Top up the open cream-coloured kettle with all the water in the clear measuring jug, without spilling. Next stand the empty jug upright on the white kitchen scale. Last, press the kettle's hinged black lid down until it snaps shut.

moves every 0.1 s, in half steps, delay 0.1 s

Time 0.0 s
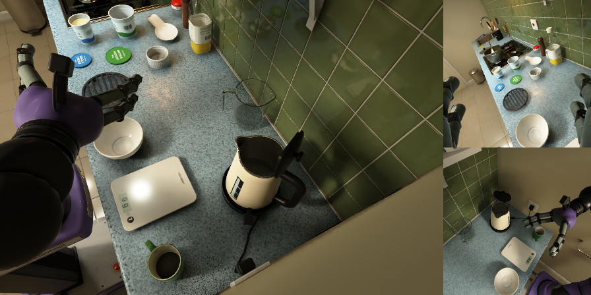C559 R451574324487531594594535502126t518426647i518574647m482574647r482426647e380574247

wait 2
R500498503499502498500
R500498510496504498500
R501498514495508496500
R503498518494512495500
R502496523490514493500
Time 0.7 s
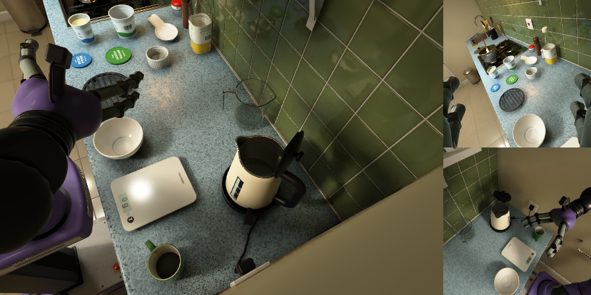C559 R451573327495535593595532493126t518426647i518574647m482574647r482426647e377572249

R505498531489516491500e475484523
R508500536487518489500e473484527
R512502538485522489500
R516506543483524487500
R521512546483526487500
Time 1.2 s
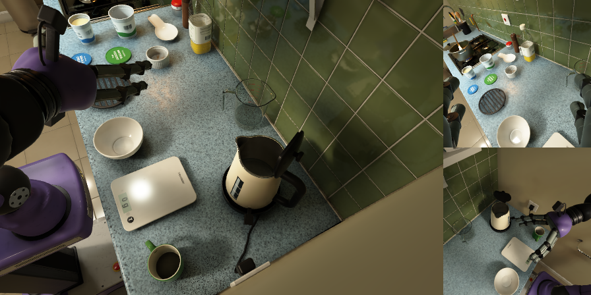C559 R455574337514547587594520474126t518426647i518574647m482574647r482426647e369566259

R527518545481526487500e469476557
R532524548479526485500e473474566
R539530551479528485500e477474568
R545538546479528485500e484476570
R550546543481526484500e493478572
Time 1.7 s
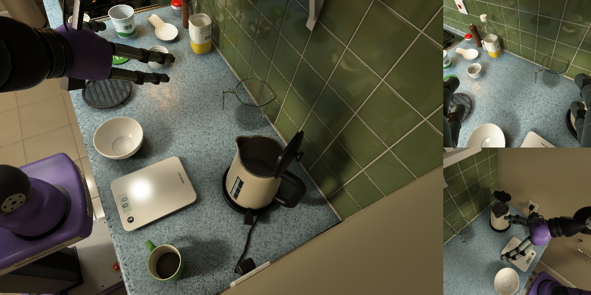C559 R465582349542558570585501448126t518426647i518574647m482574647r482426647e362559277

R555554542481524484500e501480573
R557560535479524485500e510482572
R559566531481522487500e519486570
R559572527483520487500e527488565
R558576522486516488500e535490559
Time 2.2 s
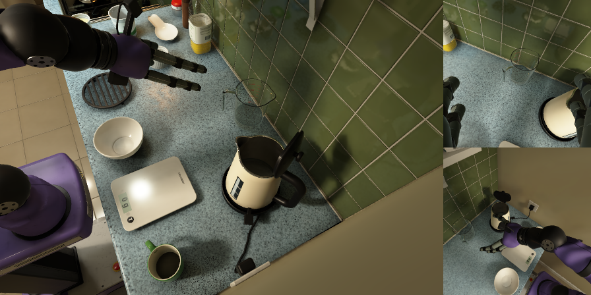C559 R482600358563562547571479433126t518426647i518574647m482574647r482426647e367555296

R554578518488514487500e540492552
R551580513492512489500e546496543
R544578510493510490500e550498535
R537576508496508491500e554498528
R532572507501506492500e554500518
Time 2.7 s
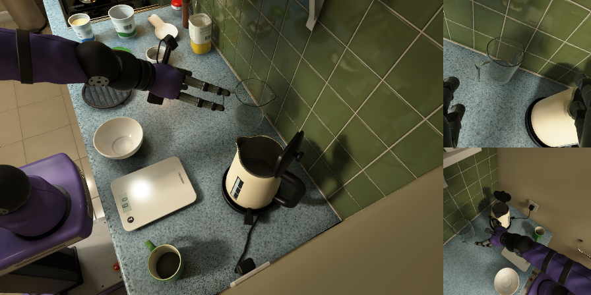C559 R496622362573559535561467428126t518426647i518574647m482574647r482426647e380553308

R525564504504504492500
R520556503505502494500
R515548504508502494500e551504495
R511540505513502493500e549506487
R508532501514502492500e545508480
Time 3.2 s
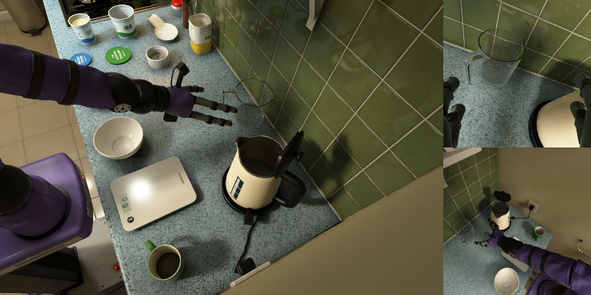C559 R502637363577551537557468424126t518426647i518574647m482574647r482426647e394555308

R505522506514500492500e539508479
R500512507514500495500e534506478
R500508503514500495500e530506476
R500502503514500492500e525508477
R498500504513500493500
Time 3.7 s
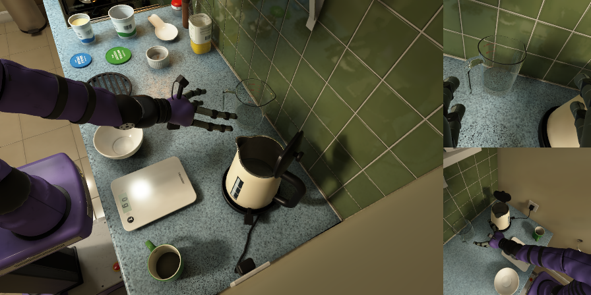C559 R502640364581540543555476420126t518426647i518574647m482574647r482426647e403557302

R498496501511500495500e515506479
R497494500509500496500
R499496498508500497500
R498496501506500498500e511502487
Re507502490
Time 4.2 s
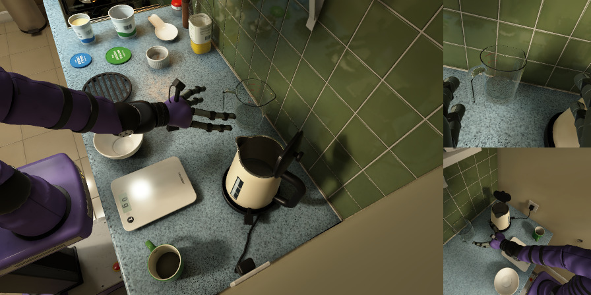C559 R502639365582535546554480418126t518426647i518574647m482574647r482426647e406558298

hold
hold
hold
hold
R504506502497498500500
R512516506492496503500
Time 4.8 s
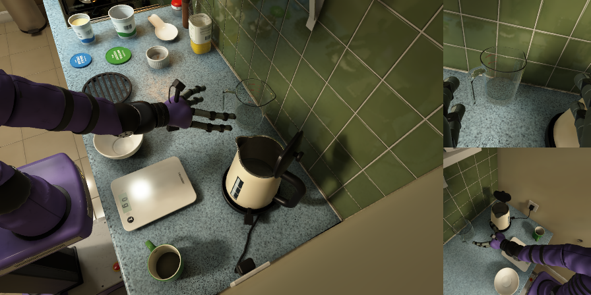C559 R502639365582535546555480419126t518426647i518574647m482574647r482426647e407558297

R524530510485494506500
R532544517477492506500
R540554521473490507500
R545560522471488508500
R545560522474490509500
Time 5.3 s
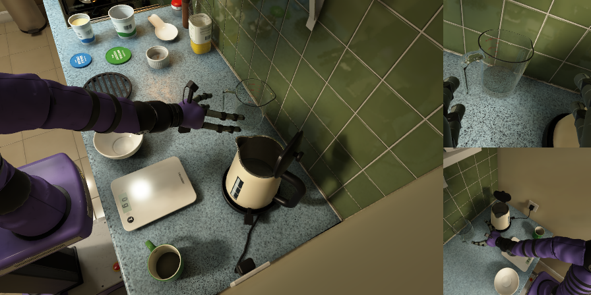C559 R510650369576547544561469428126t518426647i518574647m482574647r482426647e421564300

R542558521479492508500
R535550522486494505500
R531540522494498502500
R522528524497502500500
R514518529498504501500
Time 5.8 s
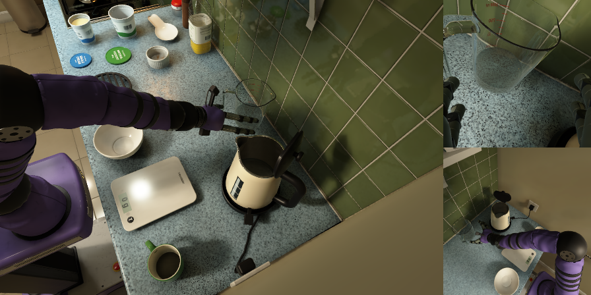C559 R520665375571557541567462436126t518426647i518574647m482574647r482426647e434571309

R505508531500512500500
R499504533500518500500
R493500535500524500500
R491498531500532500500
R489498530499536498500
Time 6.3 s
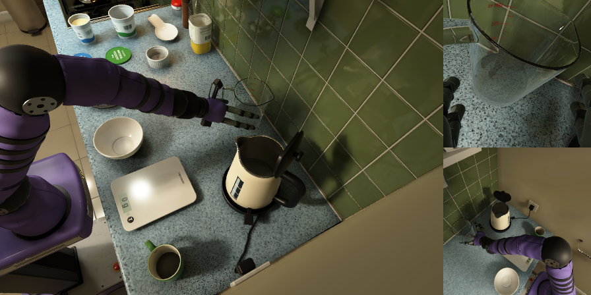C559 R521667383577557529556462426126t518427647i518574647m482574647r482426647e431572326

R489498530499536498500
R493500527500536500500
R495498528500538500500t500499500
R497500530500538500500
R495500531500536500500t500499499
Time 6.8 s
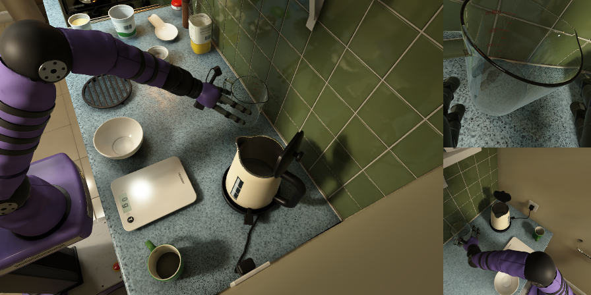C559 R520666390582557501528462412126t518426647i518574647m482574647r482426647e429577342

R493498527500534500500
R486494522500530500500
R478490514502520499500
R470486507503510498500
R472486498508498497500
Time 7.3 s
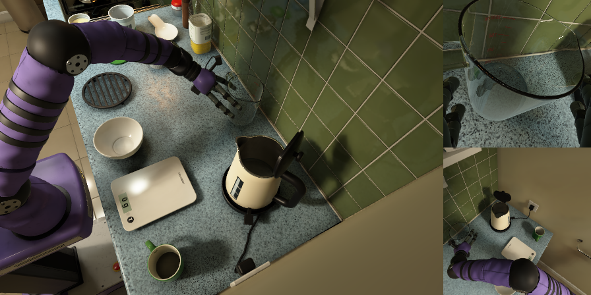C559 R516665396580557481504463407126t518426646i518574647m482574647r482426647e428582350

R479490488511486495500t500498500
R495494479517478493500t500499500
R505500477521474492500t500501501
R508506477521472492500
R508506477521472492500
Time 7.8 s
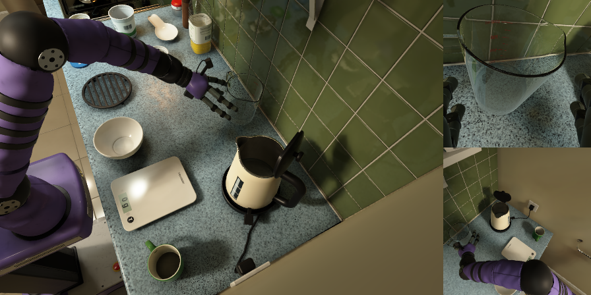C559 R513664392585552506521478405126t518426647i518574647m482574647r482426647e424573340

R508506477521472492500
R508508477521472492500
R509508479521472492500
R510506480521470492500
R509504481519472492500
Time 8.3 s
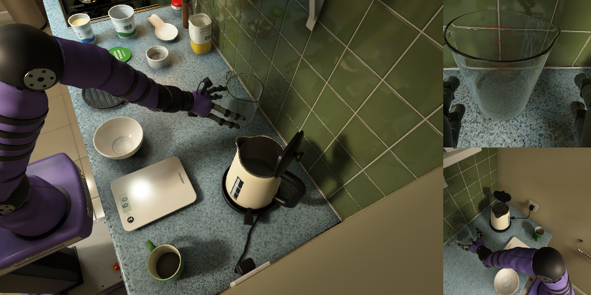C559 R516666387583543535542492409126t518426647i518574647m482574647r482426647e432572325

R507504485517478493500
R506502491514484495500
R503500493508490497500
R500498497503494498500
hold
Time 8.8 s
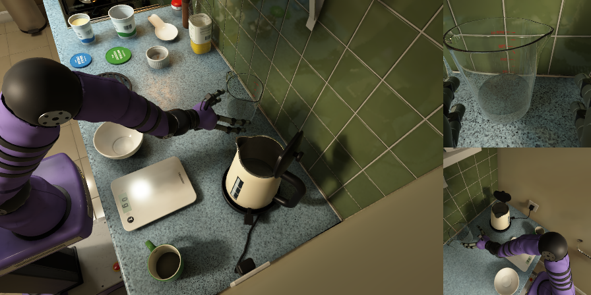C559 R517666384578534552555500417126t518426647i518574647m482574647r482426647e438575316

hold
hold
R501502504500498500500
R504508509500494500500
R507512517500488500500
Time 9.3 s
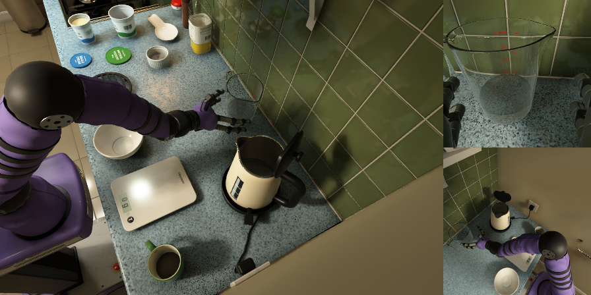C559 R517667385577534554557500418126t518426647i518574647m482574647r482426647e440576316

R509514523500484500500
R513516528500484500500
R518516532500486500500
R522510531500490500500
R524506527
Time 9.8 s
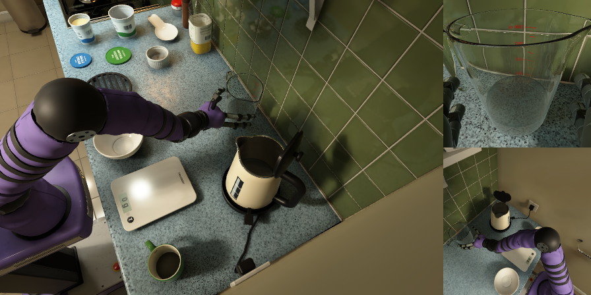C559 R521671393569534563567500426126t518426647i518574647m482574647r482426647e447583314

R522502524
R520502520
R515500514
R509500509
hold
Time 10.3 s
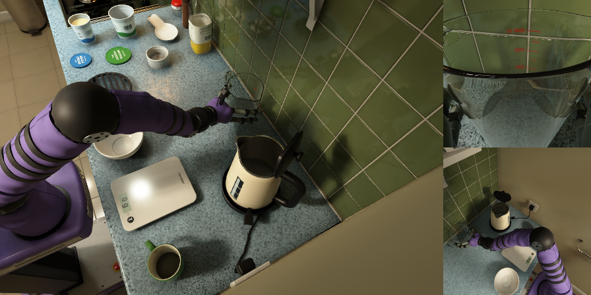C559 R526672398569534564568500426126t518426647i518575646m482574647r482426647e449586317

R501500502
hold
Ri500499501
Rt500503500m500497500r500503500
Rt500508500m500492500r500508500
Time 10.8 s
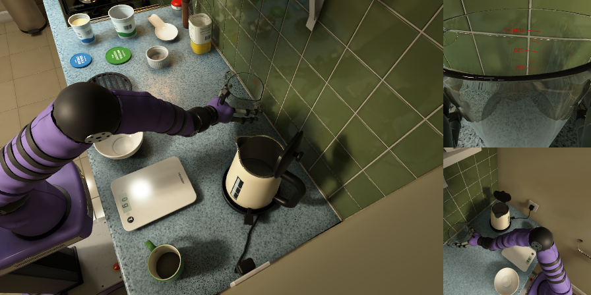C559 R526672398569534564568500426126t518427647i518576646m482573647r482427647e449587317

Rt500511500m500488500r500512500
Rt500510499i500498500m500489499r500511499
Rt500508499m500489499r500511499
Rt500502500i500498500m500499500r500501500
Rt500508503i500477506m500479503r500518502
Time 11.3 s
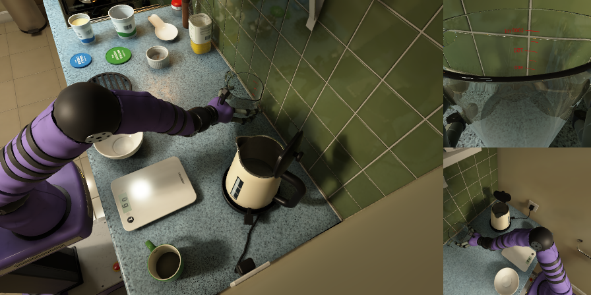C559 R526672398569534564568500427120t518438646i518574646m482563646r482441646e449587317

Rt500523504i500454506m500456500r500539500
Rt500536501i500441501m500441492r500555492
Rt500537500i500450501m500444492r500556492
Rt500538500i500454501r500557491
Ri500455502
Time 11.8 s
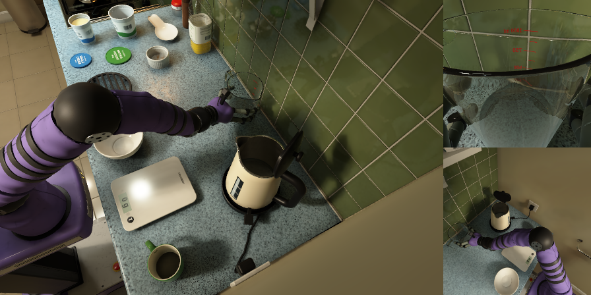C559 R526672398569534564568500426109t518438648i518563649m482559647r482442647e449587317

Rt500536500
R500498500
R500494500
R500490500
R499480498
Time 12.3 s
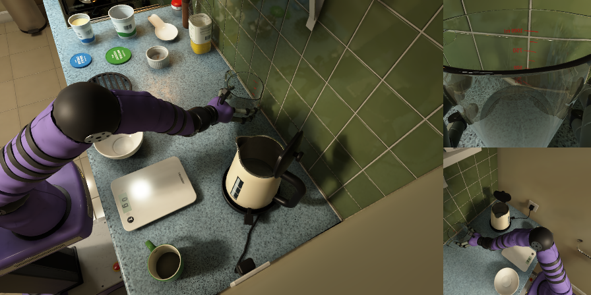C559 R526671398569534564568500427109t518438648i518563649m482559647r482442647e449586317

R496470495
R495462489500506500500
R494452482502510499500
R492446476506512501500
R495440466508516504500
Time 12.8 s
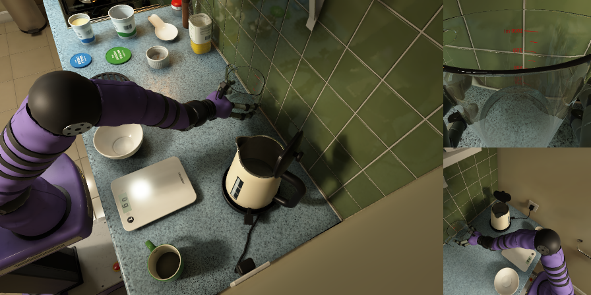C559 R525659393574533559562503421109t518438648i518563649m482559647r482442647e441578315

R495438459512520506500
R493438456515520507500
R496440454520520508500
R498438452524518510500
R499436454526516509500i500455502m500444492
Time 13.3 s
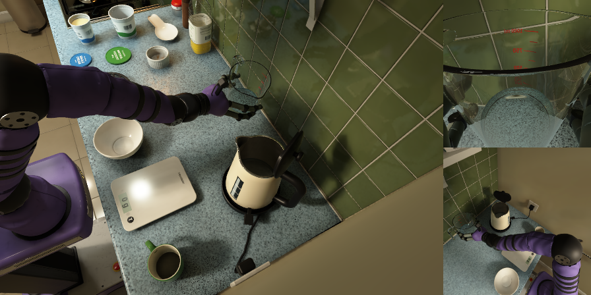C559 R525644382581530551547520414109t518438648i518563649m482559647r482442647e428568310

R499436451527516507500
R501438447529516509500
R499440444527516507500
R499444447526516506500
R499450451525514504500
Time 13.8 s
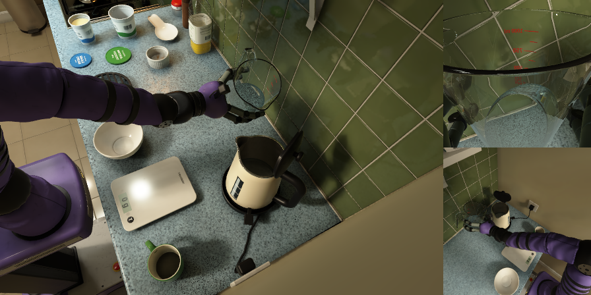C559 R525626366587523544530548417109t518438648i518563649m482559647r482442647e416561303

R501460457520512503500
R502468464514508502500
R501478477511506502500
R500486483507504500500
hold
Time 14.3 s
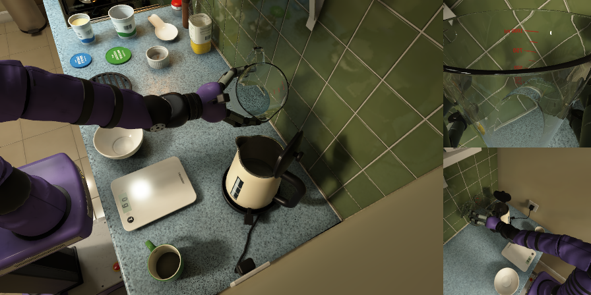C559 R525620359589520541524557421109t518438648i518563649m482559647r482442647e410559301

hold
R500498500i500456502m500443492
hold
hold
hold
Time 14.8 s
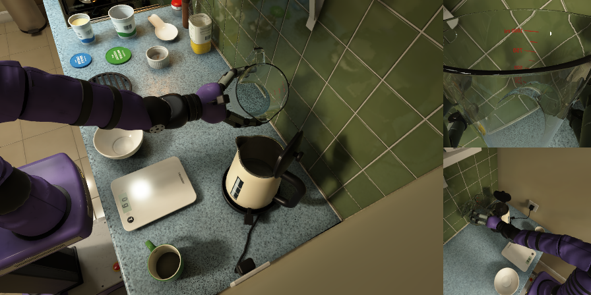C559 R525620359589519541524557421109t518439648i518564649m482559647r482442647e410559301

R499496498506500501500
R499494496511500502500
R500490490517500503500
R501488487521500502500
R500492490526500501500
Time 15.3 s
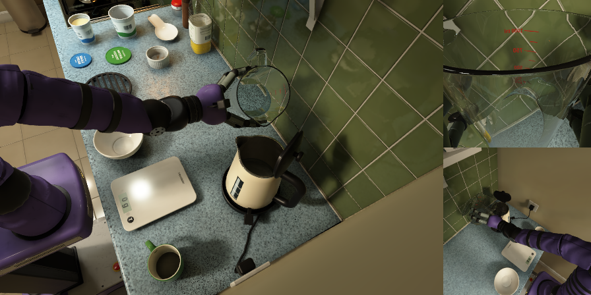C559 R525618357589516543523566429109t518439648i518564649m482559647r482442647e410559298

R500496493527500503500
R499496496524500502500
R499496496518500502500
R500498497516500501500t500536500i500457502m500442491
R500498497514500502500
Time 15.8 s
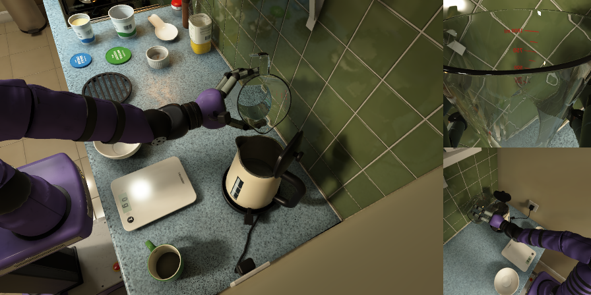C559 R525617356588508546521581445109t518439648i518564648m482559647r482442647e413560294

R499498498511500502500
R498498501510500500500
R500498500510500500500
R500498497510500500500
R499496496508500501500
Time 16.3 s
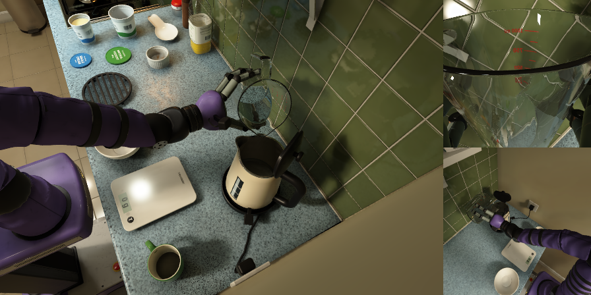C559 R525617355588505546520586452109t518439648i518564648m482559647r482442647e415561293

R499496498508500501500
R499494498510500500500
R499496498510500500500
R499496498508500501500
R499496498508500501500
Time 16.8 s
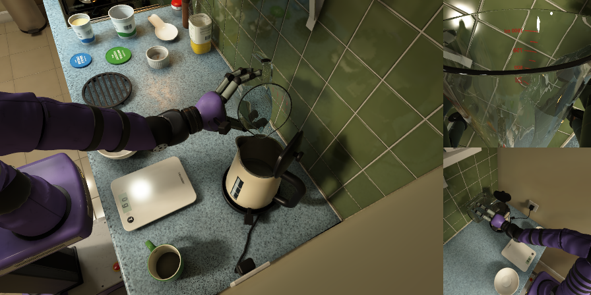C559 R525616355588502547519590460109t518439648i518564648m482559647r482442647e416562291

R500496497508500501500t500537499i500458502
R500496497510500500500
R500494497510500500500t500536500
R499496496508500501500
R499496496510500500500
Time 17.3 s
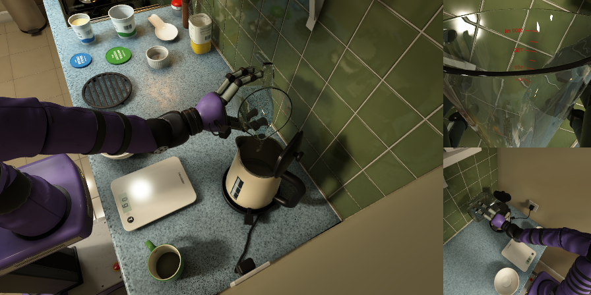C559 R526615354588499547518593468109t518439648i518564648m482560647r482443647e417563289

R499494496510500500500
R499494496511500502500
R499492496511500502500
R499492496513500501500
R499492496514500499500
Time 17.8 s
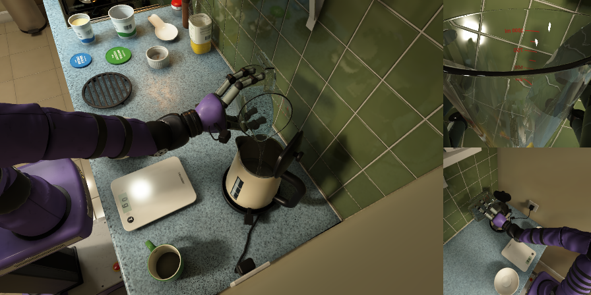C559 R526614353588495546517596478109t518439648i518564648m482560647r482443647e418564287

R501492494516500501500e509508481
R500490493517500503500e509510474
R500486493518500502500e509514469
R500484493521500502500e512518462
R500482490522500504500e513520456
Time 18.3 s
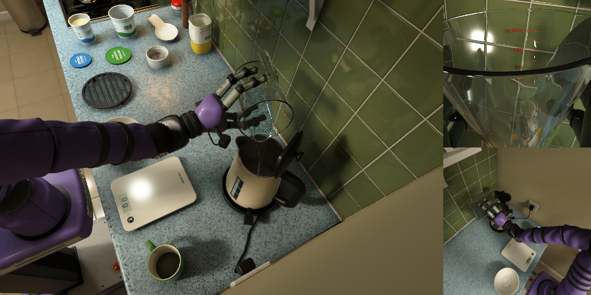C559 R526611351589489545515599495109t518439648i518564648m482560647r482443647e421567280

R499480488524498502500e513522453
R499480488523500501500e515528455
R500482490521500502500e515530455
R500484493517500503500i500459502m500441491e513526463
R499490496510500500500e510518476
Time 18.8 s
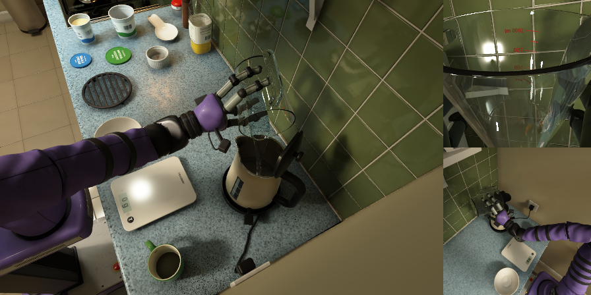C559 R526606348589482542512598516109t518439648i518564648m482560647r482443647e424574268

R499496498504500499500
hold
hold
hold
hold
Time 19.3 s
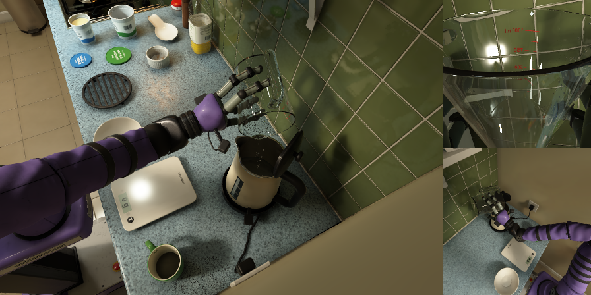C559 R526606348589481541512598517109t518439648i518564648m482560647r482443647e425575267

hold
hold
hold
hold
R500500500497500500500e504504495
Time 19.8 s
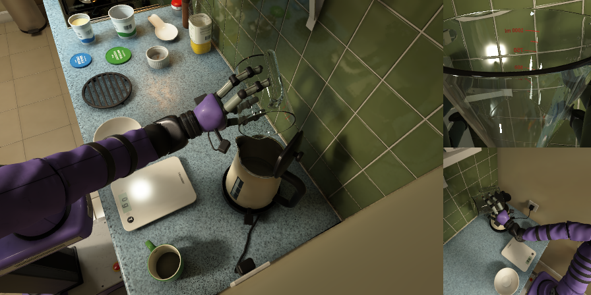C559 R526606348589481542513598517109t518439648i518564648m482560647r482443647e425575267

R501504504492500499500e504506492
R499510508483500497500e505504496
R498514514476500498500e497494510
R496516518470502497500
R492516520466506497500
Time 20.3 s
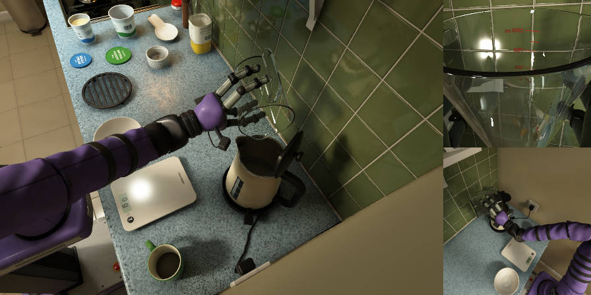C559 R525609351589487544515599499109t518439648i518564648m482560647r482443647e425574269

R484512519469512498500
R477506516473518500500i500460503m500440491r500556491
R472504515474524501500
R467506516476528500500e455456591
R465508513477530502500e460466585
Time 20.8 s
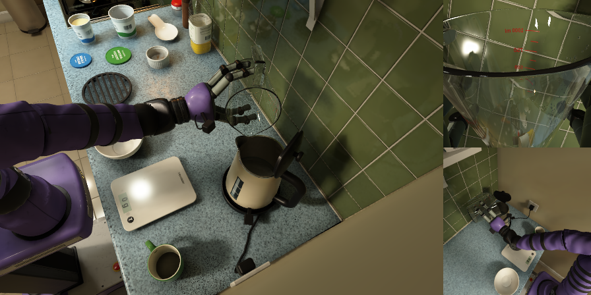C559 R519612356596497529512595470109t518439648i518564648m482560647r482443647e415562289

R464510508478530504500
R462516505477530506500
R462520505477530506500
R461524504477528506500
R462530498477528509500
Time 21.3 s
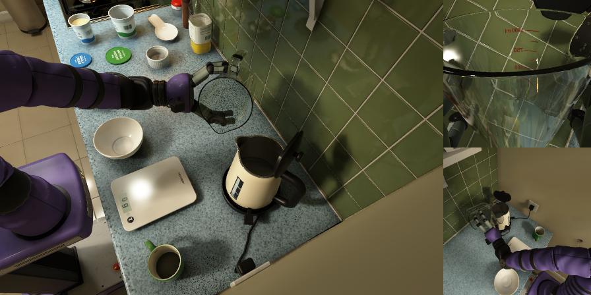C559 R509617356600505502497586449109t518439648i518564648m482560647r482443647e412559303

R462534495478530511500
R461538494479530512500
R461540491479530512500
R462540488481530511500
R464540484482528513500
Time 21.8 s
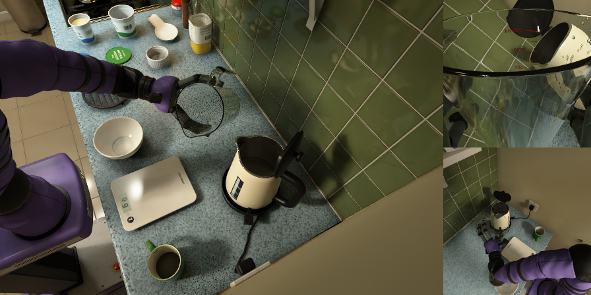C559 R498628353595513473472573437109t518439648i518564648m482560647r482443647e420563312

R466540483482528516500
R466538480483530517500
R468536479484530516500
R468534476486530518500i500461503e514516539
R470532475486530518500e497508544
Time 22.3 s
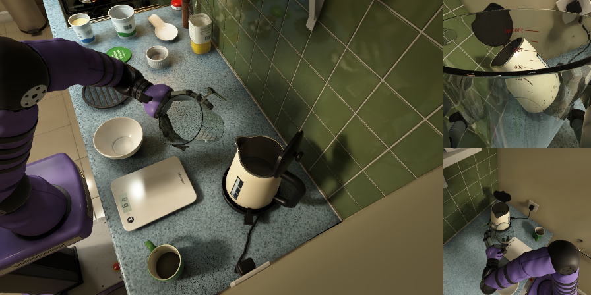C559 R488639346581521446444555438109t518439648i518564648m482560647r482443647e428569321

R468528476487528519500e498508538
R470528475488528521500e502510530
R472528471490530520500e498508531
R470526472491530521500e495506531
R467524472491528521500e504508519
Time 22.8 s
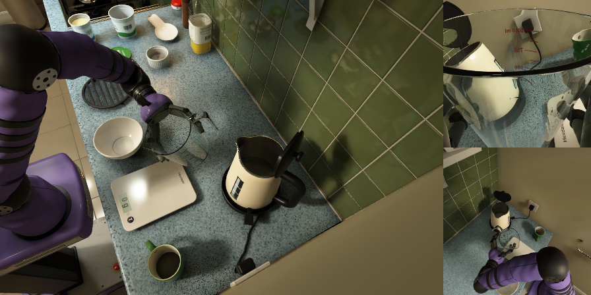C559 R479647339558527423420536452109t518439648i518564648m482560647r482443647e427571330

R467524472494528522500e509510516
R469526471495528523500e506510515
R466526470495528523500
R463526470496530522500
R465528471498528521500
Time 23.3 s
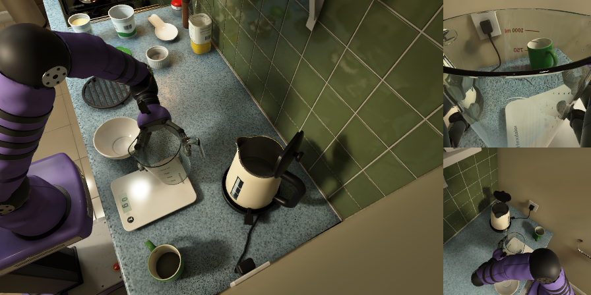C559 R469654330529532410404514474109t518439648i518564648m482560647r482443647e430574333

R469530473500524520500
R474532477500522517500
R482534486498514511500
R490532493499508506500
R495528496
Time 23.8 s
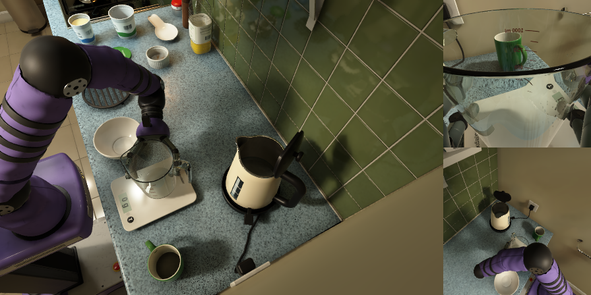C559 R462664325509533406400501491109t518439648i518564648m482560647r482443647e437579334

R499522498
R500514500
R500506500
hold
hold
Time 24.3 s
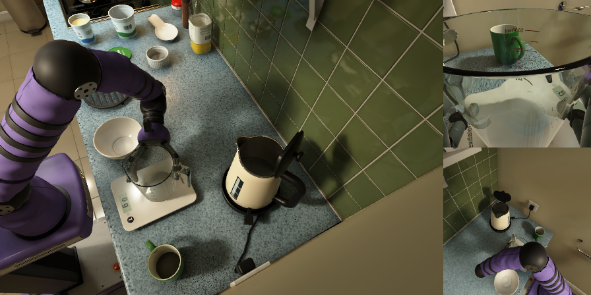C559 R462667325509533406400501491109t518439648i518564648m482560647r482443647e438581335

Rm500439491
hold
hold
Rm500438490
hold
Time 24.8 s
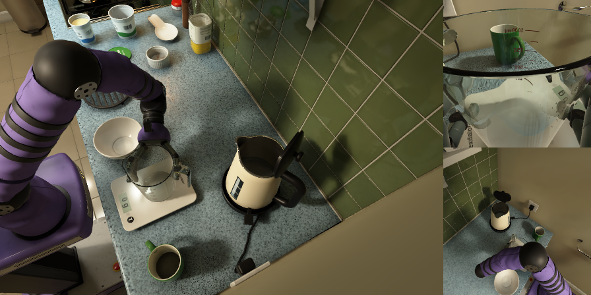C559 R462667325509533406400501491109t518439648i518564648m482560647r482443647e438581335

Rt500534501i500463503m500441492r500554492
Rt500516502i500482504m500471502r500527501
Rt500499500i500500501m500500501r500500501
Ri500500501m500501500r500499500
Rt500499500i500500501m500501500r500499500
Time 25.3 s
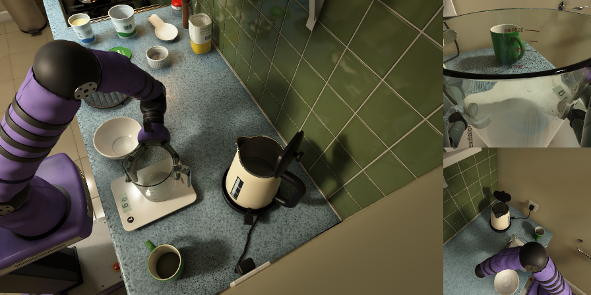C559 R462667325509533406400501491116t518436647i518568648m482562647r482440648e438581335

Rt500499500i500499501m500501500r500499500
Rt500498500i500500501m500503500r500498500
Rt500491500i500502501m500510500r500488500
Rt500491499i500503499m500510499r500486499
Rt500492499i500503499r500491499
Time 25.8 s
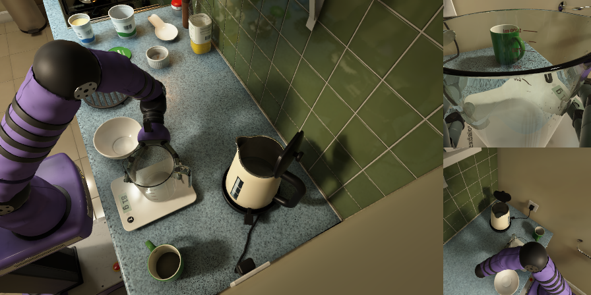C559 R462667325509533406400501491126t518426647i518572648m482572647r482426647e438581335

Rt500498500
R498500504
R498498511t500502500m500501500
R498496524
R495492538
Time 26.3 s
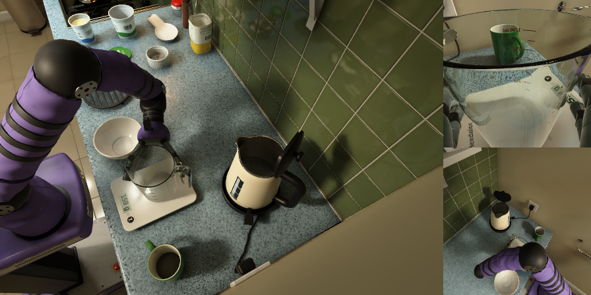C559 R461666329509533406400501491126t518426647i518574647m482574646r482426647e438582336

R495484551e482502533
R494472561e465494545
R494456561503500500500e461486535
R494440553506500501500e463478514
R498434541508500501500e456470504
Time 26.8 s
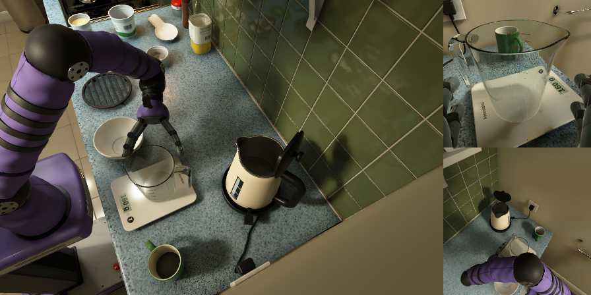C559 R460657343509536407400501491126t518426647i518574647m482574646r482426647e430579344

R498432531511500502500e457468494
R497444520510500500500
R499462508507500500500
R501478504
hold
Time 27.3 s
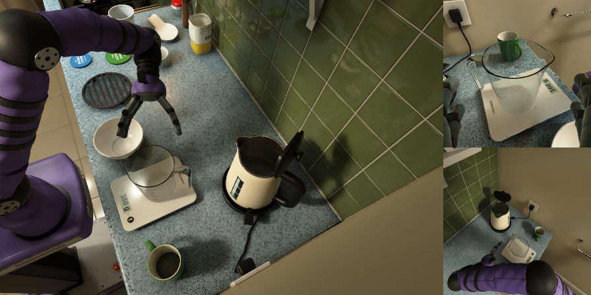C559 R459644348508543410400501491126t518426647i518574647m482574646r482426647e423573342

R500500500500500500500
hold
Rt500501500m500499500
R503492498500498500500t500505500i500495499m500495500r500505500
R510482497501494502500t500505500m500495500
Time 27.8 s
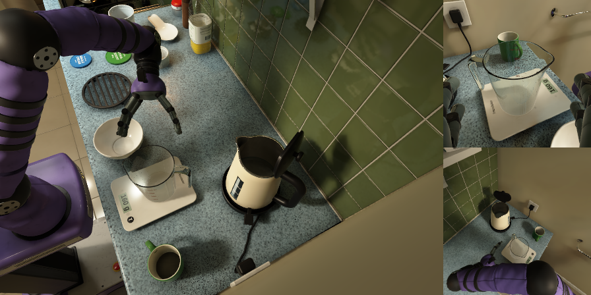C559 R460644348509543410400501490126t518428647i518572647m482572647r482428647e422573341

R521468495501488502500t500504500m500495500r500504500
R534450493502482503500t500503500i500496500m500495500r500504500
R546434489502476503500t500503500i500495500m500495500r500504500
R557426484504470502500t500503500i500495500m500495500r500504500
R565428478504466505500t500503500i500495500m500496500r500504500
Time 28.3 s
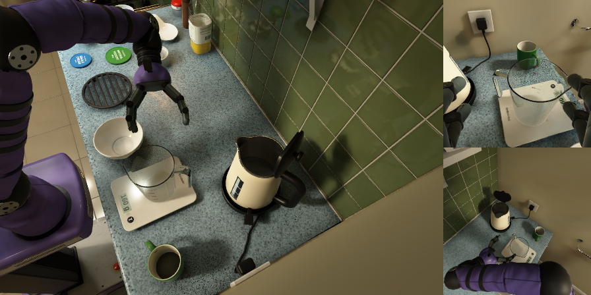C559 R471629345525546415404498472113t518435647i518564647m482563647r482435647e417567334

R570434474504464505500t500503500i500495500m500496500r500504500
R575442471504464505500t500503500i500495500m500496500r500504500
R579450466502464503500t500503500i500495500m500495500r500504500
R582456460504462502500t500503500i500495500m500495500r500504500
R584460459505464504500t500503500i500495500m500495500r500504500
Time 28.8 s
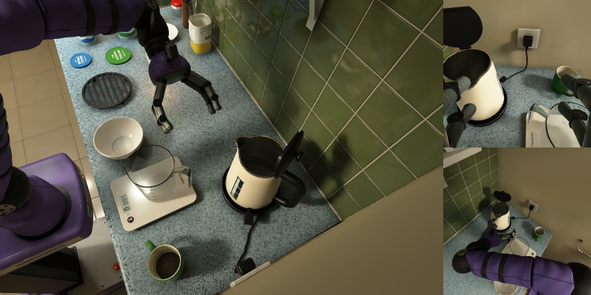C559 R493614337549550429419495441101t518440647i518556647m482556647r482441647e409560322

R585460457504464505500t500504500i500495500m500495500r500504500
R586460455504466505500t500504500i500495500m500495500r500504500
R583454455504466502500t500504500i500495500m500495500r500504500
R582452456504466502500t500504500i500495500m500495500r500504500
R582450456505468504500t500504500i500495500m500495500r500504500
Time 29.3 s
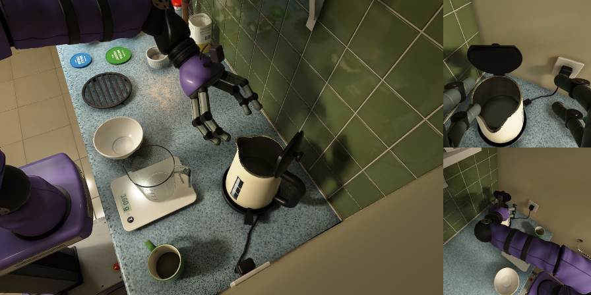C559 R517602326567555449442494418087t518446647i518549646m482549647r482447647e405558313

R582450456505468504500t500504500i500495500m500495500r500504500
R580454457505466504500t500504500i500495500m500495500r500504500
R580458457505464504500t500504500i500495500m500495500r500504500
R576470458505464504500t500504500i500495500m500495500r500504500
R572488460505464504500t500504500i500495500m500495500r500504500
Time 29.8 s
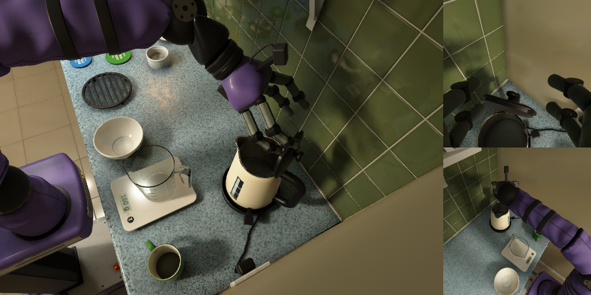C559 R539590315576560474471496404074t518452647i518542646m482542647r482453647e412560306

R566508462505464504500t500504500i500495500m500495500r500505500
R559530465505464504500t500504500i500495500m500495500r500505500e547522442
R549548469505464504500t500504500i500495500m500495500r500505500e543526430
R539560475504466505500t500505500i500495500m500495500r500505500e540532422
R521558488502474503500t500505500i500495500m500495500r500505500e525526433
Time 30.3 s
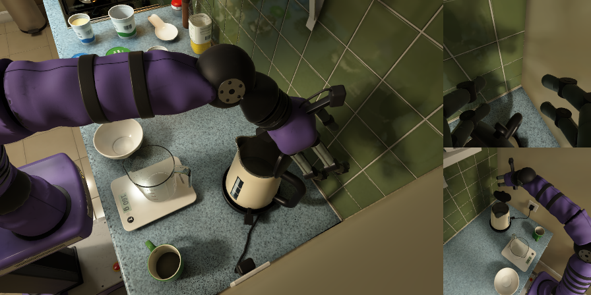C559 R554600307577564502504499400060t518459647i518535647m482535647r482460647e424566290

R501552502503482500500t500505500i500495500m500495500r500505500e505514449
R477538516503488500500t500505500i500495500m500495500r500505500e487502468
R461522525t500505500i500495500m500495500r500505500e473490483
R452512529t500505500i500495500m500495500r500505500e464482494
R449510532t500505500i500495500m500495500r500505500e459478505
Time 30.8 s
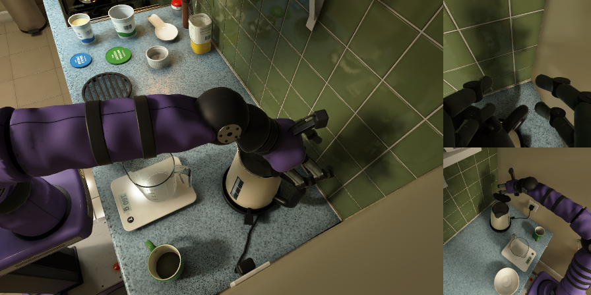C559 R548609311576564511514500401045t518467647i518527647m482528647r482466647e420566282

R448512527t500505500i500495500m500495500r500506500e456476514
R448514527t500506500i500495500m500495500r500506500e455476523
R451522525t500506500i500495500m500495500r500506500e459478525
R456528524t500506500i500495500m500495500r500506500
R460534524t500506500i500495500m500495500r500506500
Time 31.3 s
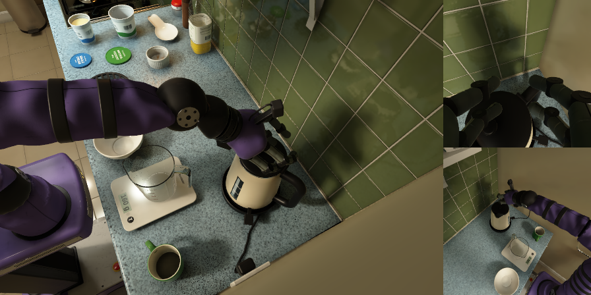C559 R534614319576564511513500401029t518476647i518520647m482520647r482475647e408560288

R462538522t500506500i500495500m500495500r500506500
R470542519t500506500i500495500m500495500r500506500
R479540515t500506500i500495500m500495500r500506500
R487536512t500506500i500495500m500495500r500506500
R492534506t500506500i500495500m500495500r500503501
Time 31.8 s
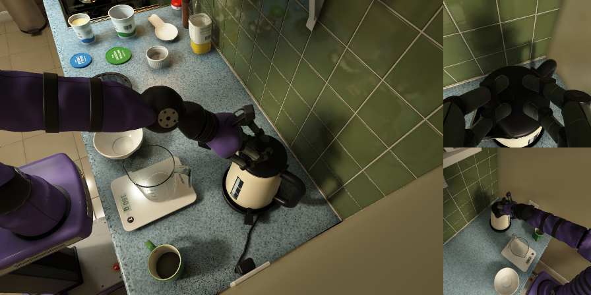C559 R527625324576564511513500401012t518485647i518513647m482513647r482486646e404557294

R496524505t500506500i500495500m500495500r500504501
R497520502t500506500i500495500m500495500r500505500
R500524500t500506500i500495500m500494500r500506500
R500526500t500505500i500495500r500506500
Rm500492499r500507499
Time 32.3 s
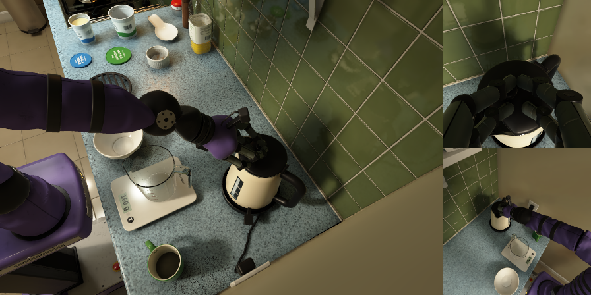C559 R526626324577563511514500401000t518493647i518507647m482513648r482488648e404557295

R502528499r500508499
Rt500504499i500495498m500494498r500505498
R502528496t500506497i500492496m500490496r500509496
hold
Rr500509497
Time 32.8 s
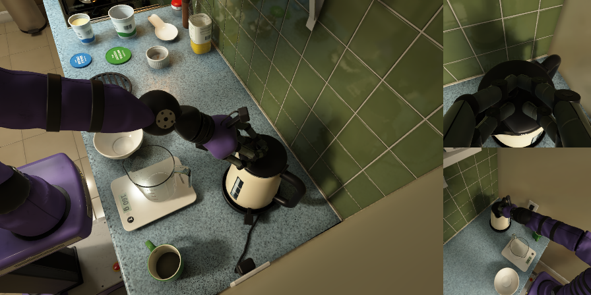C559 R526626325577563511514500401000t518495647i518506647m482511646r482490647e404557295

R501522494t500497501i500500501m500500501r500500501
R500516493t500469506i500530506m500529507r500472507
R494502492t500442503i500559502m500556504r500447504
R487486492t500442498i500562497m500564501r500439501
R480470492500500500500t500463493m500560490r500451492
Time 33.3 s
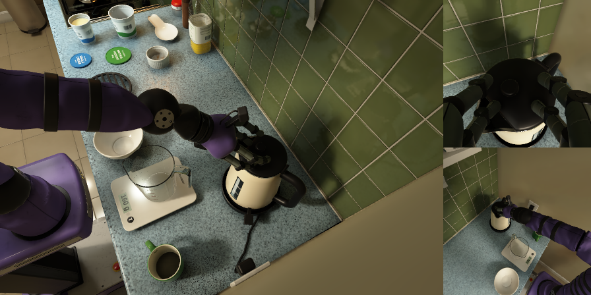C559 R524624324576564511513500401112t518435650i518563650m482562651r482440651e402557295

R464454494499500496500t500484495m500526493r500477494
R461460494499500496500m500506498r500492498
R473476497500500497500m500496502r500499500
R485490496
R486492498
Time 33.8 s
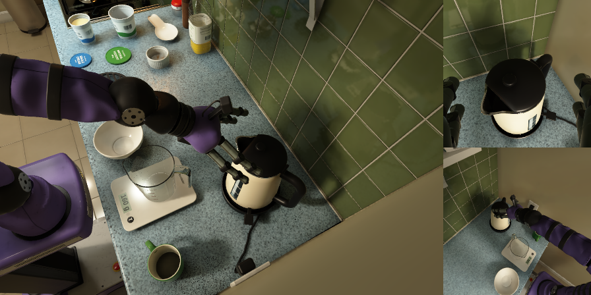C559 R517617323578562510513500401126t518426647i518574647m482575646r482426647e390554301

R484492499502500499500
R483492497500500497500
R483492497
R484490499
R484490499502500499500
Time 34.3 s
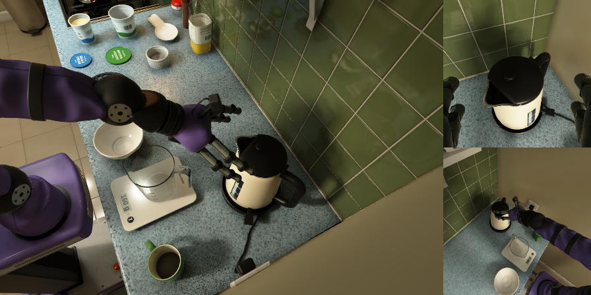C559 R513615322579561511513500401126t518426647i518574647m482575647r482426647e386554296

R485490496500500497500
R477488495500500497500
R458478496500500497500
R451474493501500494500e457510440
R463478492e468510449
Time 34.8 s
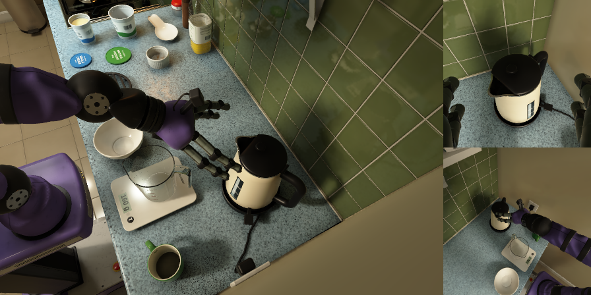C559 R503609321581557511514500401126t518426647i518574647m482575647r482426647e377555286

R480490497e485508472
R493496500500500500500e495504489
R498500501
hold
hold
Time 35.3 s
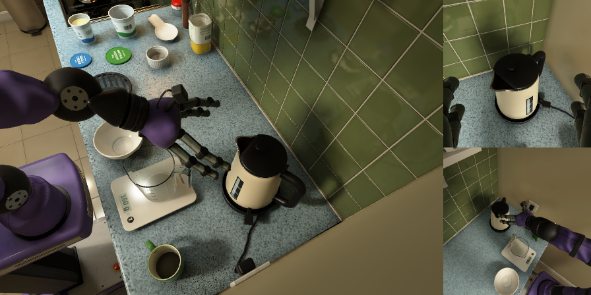C559 R501608321581557511514500401126t518426647i518574647m482575647r482426647e375556282

hold
hold
hold
hold
hold
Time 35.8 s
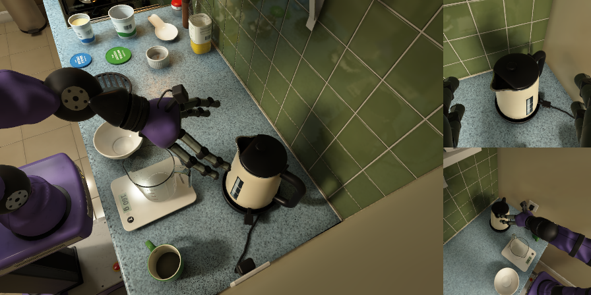C559 R501608321581557511514500401126t518426647i518574647m482575647r482426647e375556282

hold
hold
hold
hold
hold
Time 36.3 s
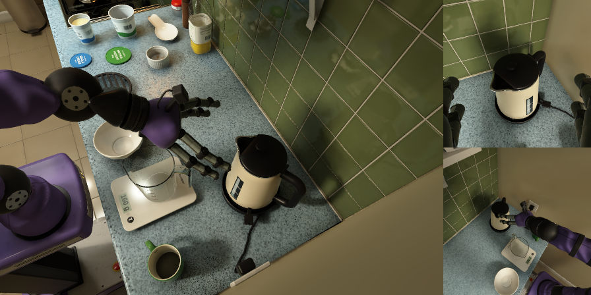C559 R501608321581557511514500401126t518426647i518574647m482575647r482426647e375556282

hold
hold
hold
hold
hold
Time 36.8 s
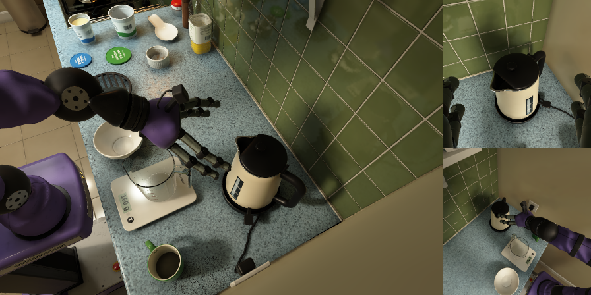C559 R501608321581557511514500401126t518426647i518574647m482575647r482426647e375556282

done
